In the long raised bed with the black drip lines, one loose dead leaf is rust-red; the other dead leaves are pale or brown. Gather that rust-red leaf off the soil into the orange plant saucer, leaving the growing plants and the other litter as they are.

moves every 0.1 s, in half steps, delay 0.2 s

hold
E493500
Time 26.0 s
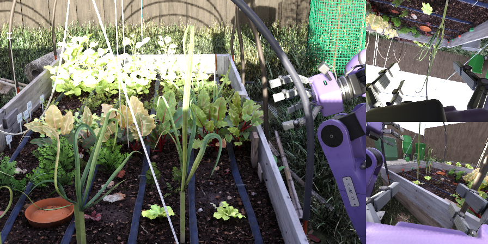C520 R608641670422512439440513579128e682568661 L564607564405532506508540409128e632536494

E478500
E467501
E470501
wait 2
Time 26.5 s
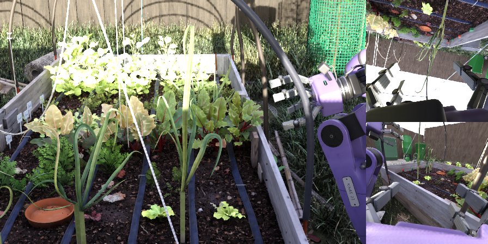C520 R608641670422512439440513579128e682568661 L564607564405532506508540409128e632536494

hold
hold
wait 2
L489488523500498496460
L476474547502494490460
L463464566505490487460
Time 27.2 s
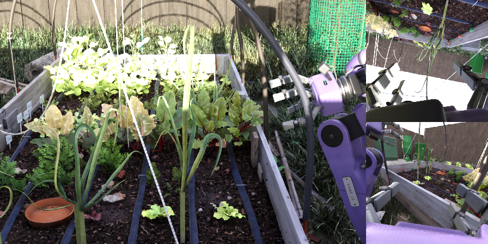C520 R608641670422512439440513579128e682568661 L564607564405532506508540409128e632536494

L454460575506488484500e500548547
L445460580506488480460e489560561
L438464579508486479460e481570576
L432468575508484479468e469576592
L427474570507482477500e453576607
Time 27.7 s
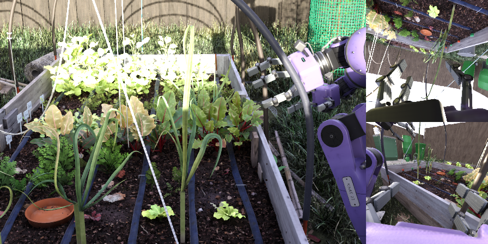C520 R608641670422512439440513579128e682568661 L553598582411545499522541411088e633547506

L420482565508480474500e441572617
L415490558509480473500e430564622
L412500549512478474500
L411508540512476474500
L409518532512476474500
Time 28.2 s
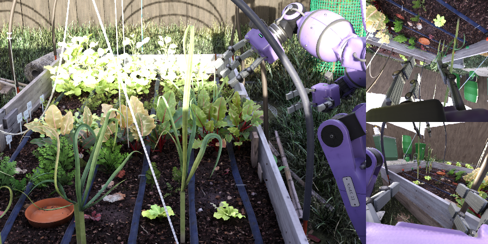C520 R608641670422512439440513579128e682568661 L534592600423563489544539419056e619567536

L406528527513476476500
L405536519515476480500
L407544514517476481500
L410552512518476482500
L412558511520478486500
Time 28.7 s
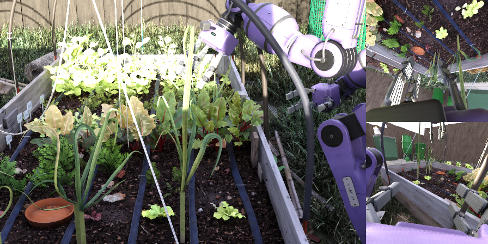C520 R608641670422512439440513579128e682568661 L506598610447583482572533439056e595572564

L416564509522478490500
L421570511524480491500
L427576519528482493500
L434580525531484496500
L446580535533486500500e468484522
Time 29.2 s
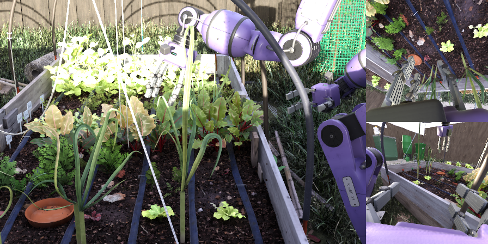C520 R608641670422512439440513579128e682568661 L483615615464593490588530463056e576568577

L456578543535488503500e475486523
L471576556536492505500
L482568564536494505500
L494552556529496504500
L500536542520498504500
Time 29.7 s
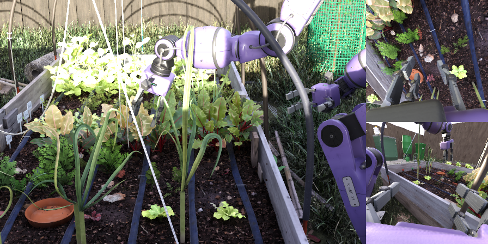C520 R608641670422512439440513579128e682569661 L469634625467594513592535483056e565562585

L501520520510500502500
L501508502
hold
hold
hold
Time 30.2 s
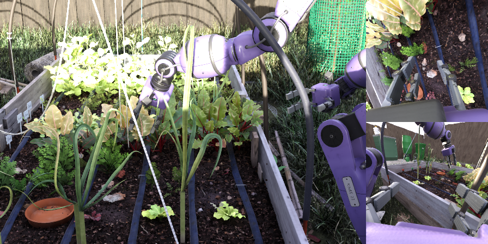C520 R608641670422512439440513579128e682569661 L468645637466589531592538492056e562560588

hold
L499502498
L499502498
hold
hold
hold
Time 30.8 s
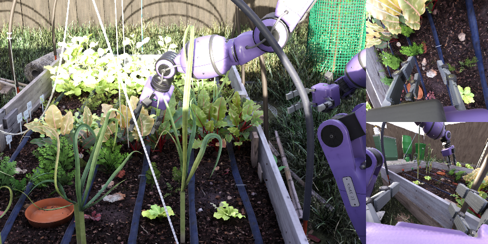C520 R608641670422512439440513579128e682569661 L468645637466589530592538492056e562560587

hold
R500498500e510508493 L500498500e506510499
Re517514490 Le509518500
Re519516489 Le509522500
Re519518489 Le508524498
Re523522487 Le510528497
Re524524486 Le510532497
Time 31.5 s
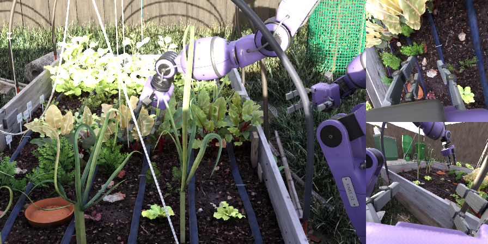C520 R608641670422512438440513579128e685571659 L468645637466589530592538492056e563563587

Re524526484 L498498501e510536497
Re525530483 L498498501e511538499
Re526532485 Le511542499
R500498500e527532487 Le510544497
Re527534487 Le508546498
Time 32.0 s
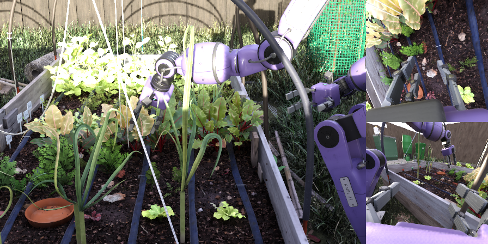C520 R608641670422513439440513579128e691578655 L468645637466589530592538492056e566572587

Re524536486 Le506548499
Re523538489 Le506550499
Re524538491 L500498500e504552500
Re524538491 Le503552501
Re522538490 Le501552502
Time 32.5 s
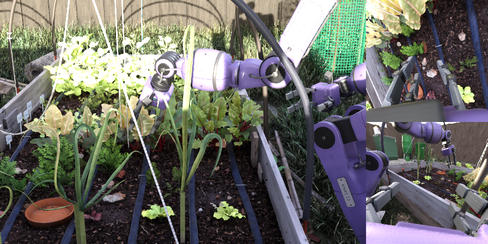C520 R608641670422513439440513579128e699588651 L468645637466589530592538492056e568585587

Re521538492 Le499550503
Re519536493 Le496550502
Re517536494 Le495548503
Re516536497 Le493548503
Re516534497 Le490548503
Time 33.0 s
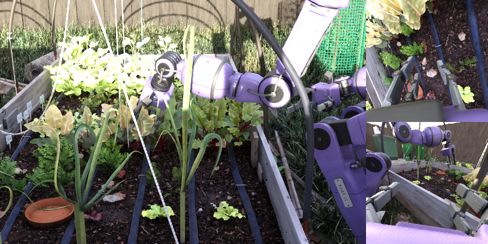C520 R608641670422513439440513579128e705598649 L468644637465589530592538492056e568600587

Re514534498 Le491546504
Re514532498 L498502501e492544506
Re513532498 Le489544505
Re511532499 Le487544506
R500502500e511532499 L500500500e487542506
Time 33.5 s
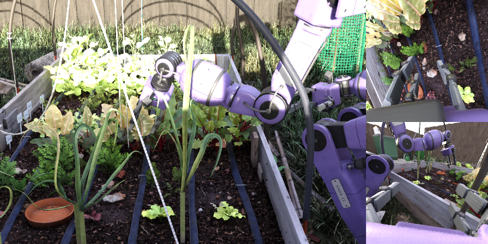C520 R608641670422513439440513579128e710607648 L468645637465589531592539492056e565613589

Re512530501 Le487540506
Re510528502 Le487538506
Re509528500 L500502500e487534506
Re506522499 Le489528505
Re504518500 Le491520504
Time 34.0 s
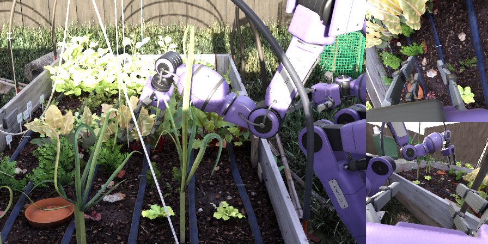C520 R608641670422513439440513579128e713616648 L468645637465589531592539492056e562624590

Re503514501 Le493516503
R500502500e503512501 Le495514503
Re503510501 Le496512502
hold
Re500504500 L500502500e498506501
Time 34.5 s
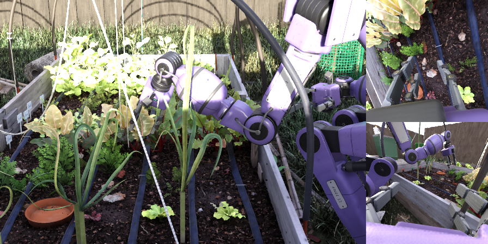C520 R608641670422512439440513579128e714621648 L468645637465589530592538492056e559630591

Le498506501
hold
hold
hold
hold
L491516513503492501538
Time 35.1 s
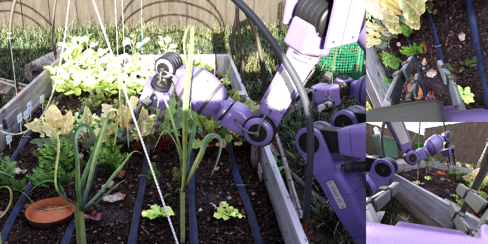C520 R608641670422512439440513579128e715622648 L468645637466589530592538492056e558631592

L481532529505482502500
L477544540508474503500
L474548543509468505500
L477550544510464506500
L481548540510464506500e534498548
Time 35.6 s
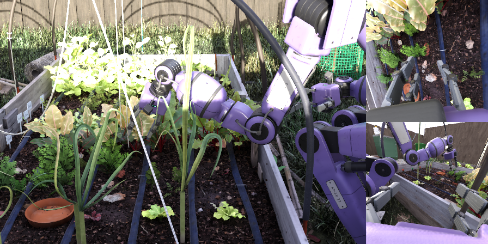C520 R608641670422512439440513579128e715622648 L464652643460587529592539508063e561631596

L484544536510466506500
L486544531510466506500
L486540527511464508500
L489536523511464508500
L490534520512466507500
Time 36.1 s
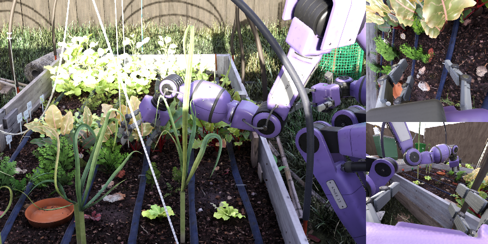C520 R608641670422512439440513579128e715622648 L460664653449583522583541538094e568630608

L490532516513466509500
L490530511511466510500
L490528511511466508500
L490526507511466508500
L491524504511468510500
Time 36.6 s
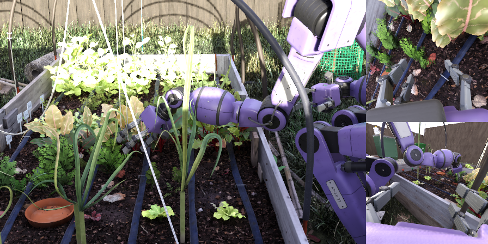C520 R608641670422512439440513579128e715622648 L456674658436576511560540569094e573628617

L489522501513468509500
L488520499513468509500
L489518496513468509500
L488518493514468511500
L485516492514468511500
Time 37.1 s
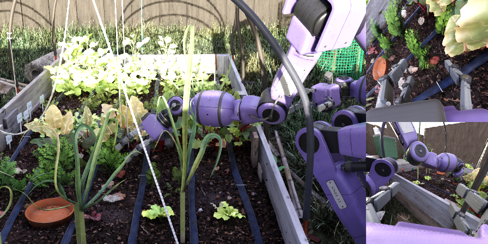C520 R608641670422512439440513579128e715622648 L453680658429570500535535587094e573625624

L484514490513468509500
L489510490510476506500
L492506493506484504500
hold
hold
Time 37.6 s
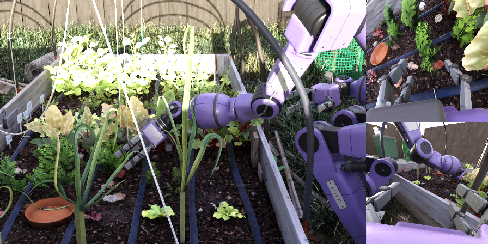C520 R608641670422512439440513579128e715622648 L450684656425565487504525597094e569621627

hold
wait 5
L491504500499500503500
L481508498497502504500
L474512497495504504500
L472516498495506504500
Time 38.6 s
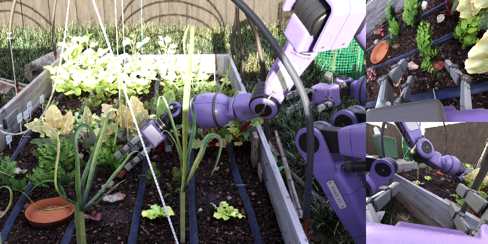C520 R608641670422512439440513579128e715622648 L449685656425564485502525597094e567621627

L472518498495506504500
L473518500496504506500
L476518500
L480518496498502501500
L488520494
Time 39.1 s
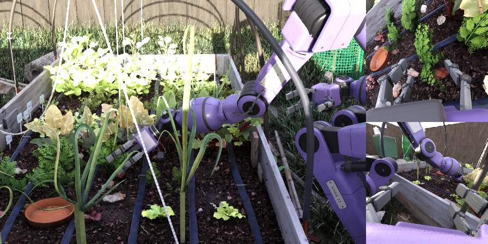C520 R608641670422512439440513579128e715622648 L441689655421559486505529596094e556619624

L495514498
L500508500
L504506498
L509504496
L513502494500502500500
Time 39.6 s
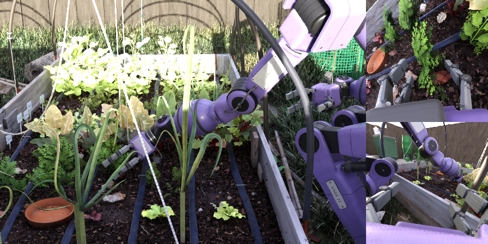C520 R608641670422512439440513579128e715622648 L438693654420559486505530595094e549616623

L514500491
L516500488498500501500
L521498488497500499500e535514503
L524498486496500497500e538512506
L525498483493498495500e536510505
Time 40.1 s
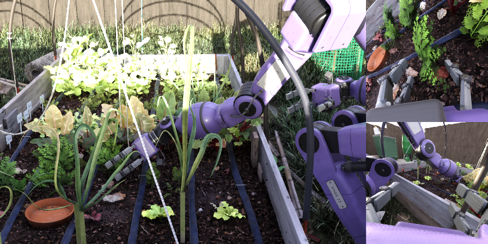C520 R608641670422512439440513579128e715622648 L441694653420559487506530595094e555620621

L525498483489498492500
L527496483487496486500
L525496479484494481500
L517492481482494477500
L513492481482494471500
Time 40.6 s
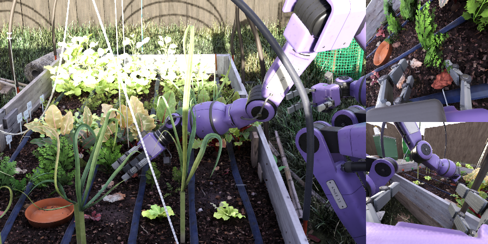C520 R608641670422512439440513579128e715622648 L448693649424562482507536593094e564622623

L508498476485494469500
L502496481490494474500
L499498489494496483500
hold
hold
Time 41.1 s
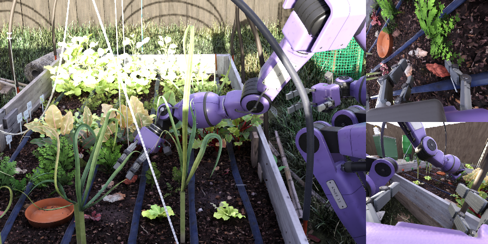C520 R608641670422512439440513579128e715622648 L452691642442575468513547588094e559617628

hold
L502504504508502494500
L502508508515502486500
L502510508517502481500
L503512507517502476500
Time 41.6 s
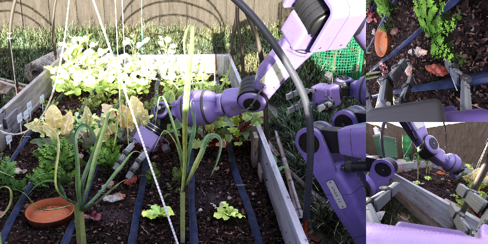C520 R608641670422512439440513579128e715622648 L452691642447578467515547587094e557616629

L502512504517500474500
L501508502514500473500
L501508497510500471500
L501508493509500472500
L502504481503498483500
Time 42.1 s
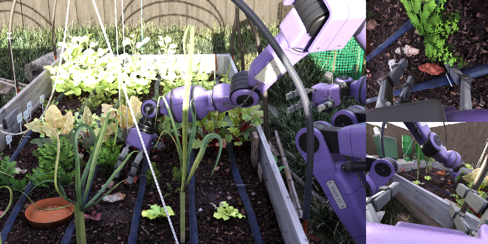C520 R608641670422512439440513579128e715622648 L453694644464591481523528593094e549612629

L504498476497498493500
L505498473494496496500
L502498472495496498500
L505498473495496498500
L505498473494494496500
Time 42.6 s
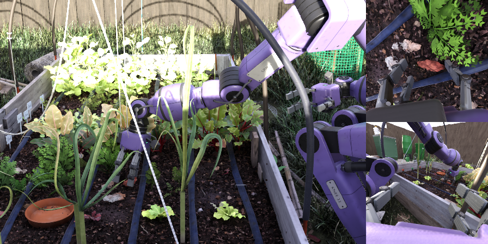C520 R608641670422512439440513579128e715622648 L453695640480597483527522594094e541608626

L505498473495494494500
L507500472497496493500e493496499
L507500472497496493500
L506500475497494493500
L505500478496494495500
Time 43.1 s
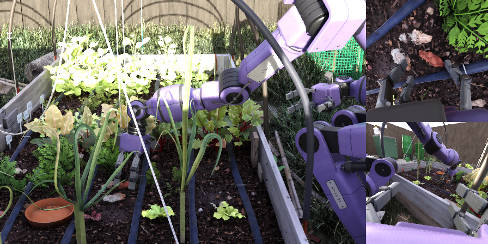C520 R608641670422512439440513579128e715622648 L455695631486596478523525594094e541609625

L504498485498496496500
L496490502503496496500
L490482516507494497464
L487478519514490498500
L486478518521486497500
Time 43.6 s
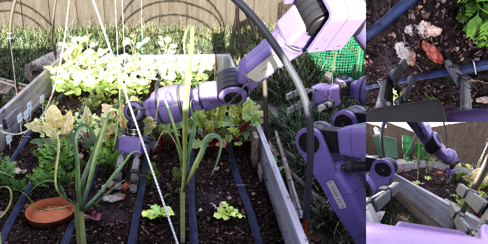C520 R608641670422512439440513579128e715622648 L455694627491597476520525595094e539608624

L486484518524484495500
L486492518524484495500
L491500513521486497500
L494502510515490499500
L498502505508494498500
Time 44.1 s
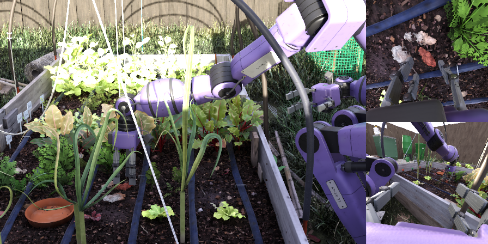C520 R608641670422512439440513579128e715622648 L452690632497600494508507600058e533603623

L498502501
hold
hold
L500500500501498502490
L499504498501490502500
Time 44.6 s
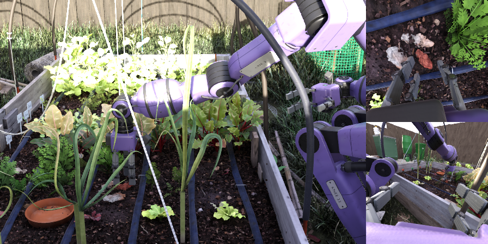C520 R608641670422512439440513579128e715622648 L451690633499600501502499600058e531602622

L496508495499482503500
L495508494499478503500
L495508494500478504500
L493508495500478504500
L496510497499486503500
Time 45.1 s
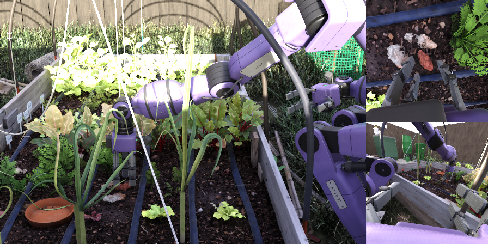C520 R608641670422512439440513579128e715622648 L450691633497600500493499600058e532603621

L497510499
L500512500
L500512500
L500512500
L500510500
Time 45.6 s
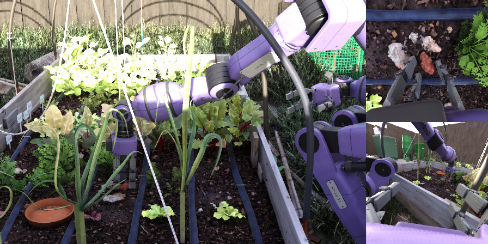C520 R608641670422512439440513579128e715622648 L449694632494600500480499598048e531603620

L500510500
L500512500
L500512500
L500500500
hold
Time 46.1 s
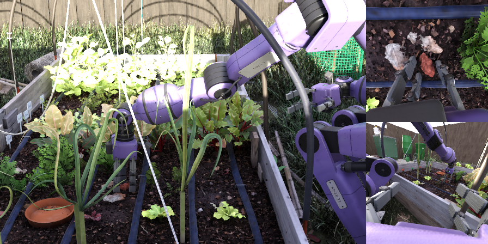C520 R608641670422512439440513579128e715622648 L449697632495600499480499598048e529603618

hold
hold
hold
hold
hold
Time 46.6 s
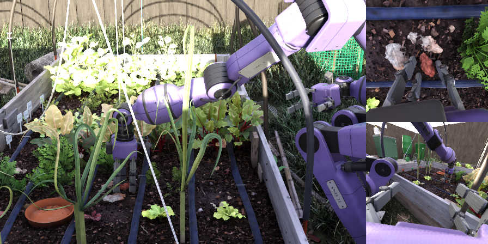C520 R608641670422512439440513579128e715622648 L449697632495600500480499598048e529603618

L500502500500500500460
hold
hold
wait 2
L501506502
hold
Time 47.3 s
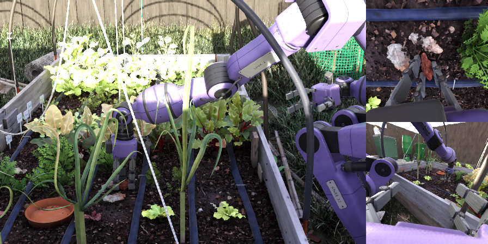C520 R608641670422512439440513579128e715622648 L449696632494600499480500598024e530603619

L499504498
hold
hold
L499494498
L499482498
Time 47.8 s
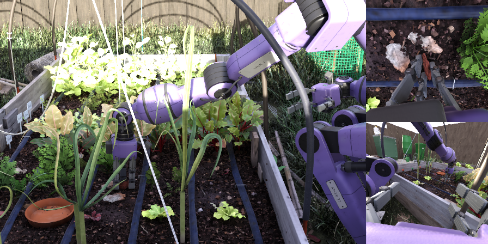C520 R608641670422512439440513579128e715622648 L449696632494600499480499598015e529603618

L499462498
L501446497
L501434497
L501432497
L499456498
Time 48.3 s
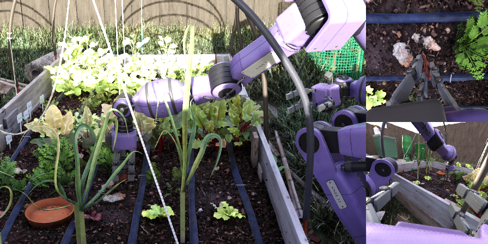C520 R608641670422512439440513579128e715622648 L449687631494600500480499598013e533604623

L499486498
hold
L500500500
L496498497499500503490
L483490479500504509500
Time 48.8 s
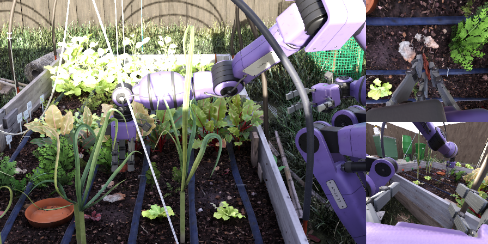C520 R608641670422512439440513579128e715622648 L449679631495600500480499598013e535603626

L469480457500510518500
L459474447500512524500e515518495
L456472446499512529497e519522493
L458476449497512530500e523526489
L461480456498512532500e525528488
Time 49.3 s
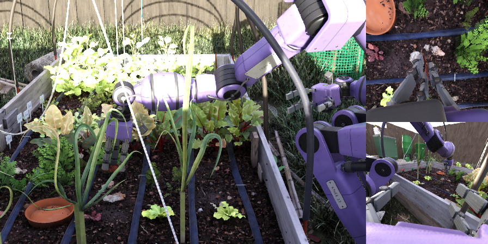C520 R608641670422512439440513579128e715622648 L442674622480598501488497599008e538606625

L467484463496512533500
L469488468493510532500
L472494474491506531500
L475500476489506532500
L474504477486504531500
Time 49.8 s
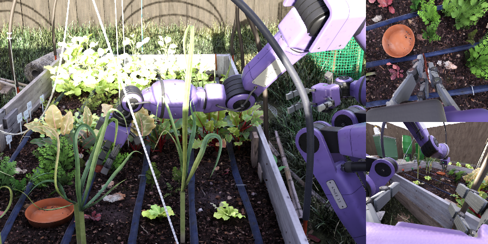C520 R608641670422512439440513579128e715622648 L432670611454589501499499600008e545614622

L472510474483502530500
L468514465481502529500
L461516452479502526500
L450516437478502524500
L445516431481502520500e466498456
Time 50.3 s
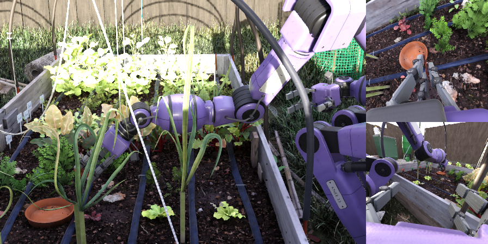C520 R608641670422512439440513579128e715622648 L423672602429570490501515599008e551621616

L455512437485500516500e465492464
L468506456491500509500e473492471
L483504477495500504500
hold
L500500500
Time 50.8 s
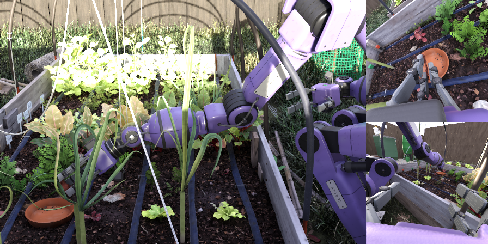C520 R608641670422512439440513579128e715622648 L412675587419556482499529596008e544621605

hold
L500504500
L491520500
L480538501503502501500
L475544499
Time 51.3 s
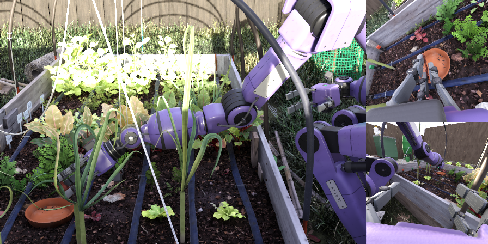C520 R608641670422512439440513579128e715622648 L411676587419556482498529596008e543620604

L479542499503500501500
L485532501503500501500
L489522505503502501540
L493510503503502501540
L499502503502500499540
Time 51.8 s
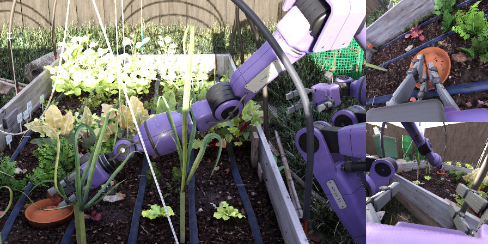C520 R608641670422512439440513579128e715622648 L406686587418555484499527596008e532613600

L499500498499500498540
L500500500500500500540
L500500500500500500533
hold
L499500498
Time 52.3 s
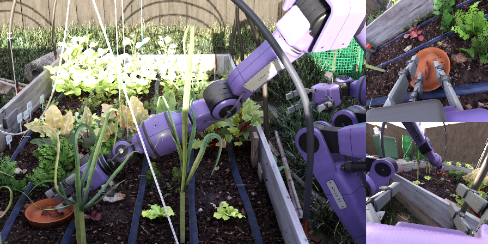C520 R608641670422512439440513579128e715622648 L405687588418555485499526597046e529612599

L499498498
L506490499
L516478501
L531460505
L540444510
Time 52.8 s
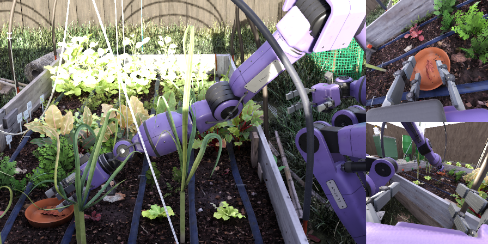C520 R608641670422512439440513579128e715622648 L406685587418556484499526597052e531613599

L544436512e570536531
L542438509
L539446508
L531458505
L516476501
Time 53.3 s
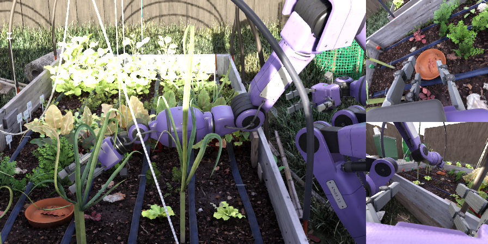C520 R608641670422512439440513579128e715622648 L416671590418556485500526597052e550624606

hold
L499500498
hold
hold
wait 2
L499500498
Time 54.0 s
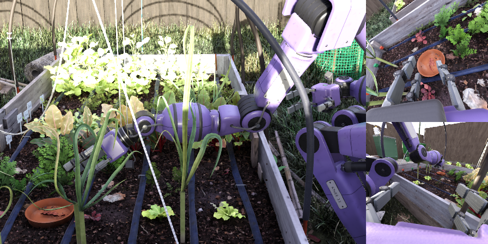C520 R608641670422512439440513579128e715622648 L420665590418556485499526597052e555626608

hold
hold
hold
hold
hold
hold
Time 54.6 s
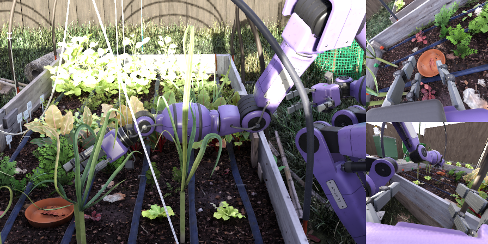C520 R608641670422512439440513579128e715622648 L420665590418556485499526597052e555626608

hold
hold
hold
hold
hold
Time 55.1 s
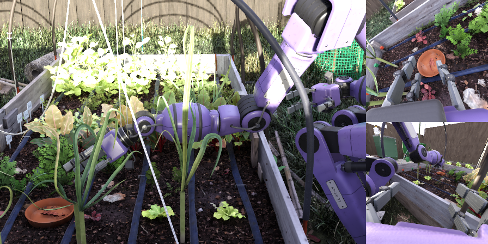C520 R608641670422512439440513579128e715622648 L420665590418556485499526597052e555626608

done
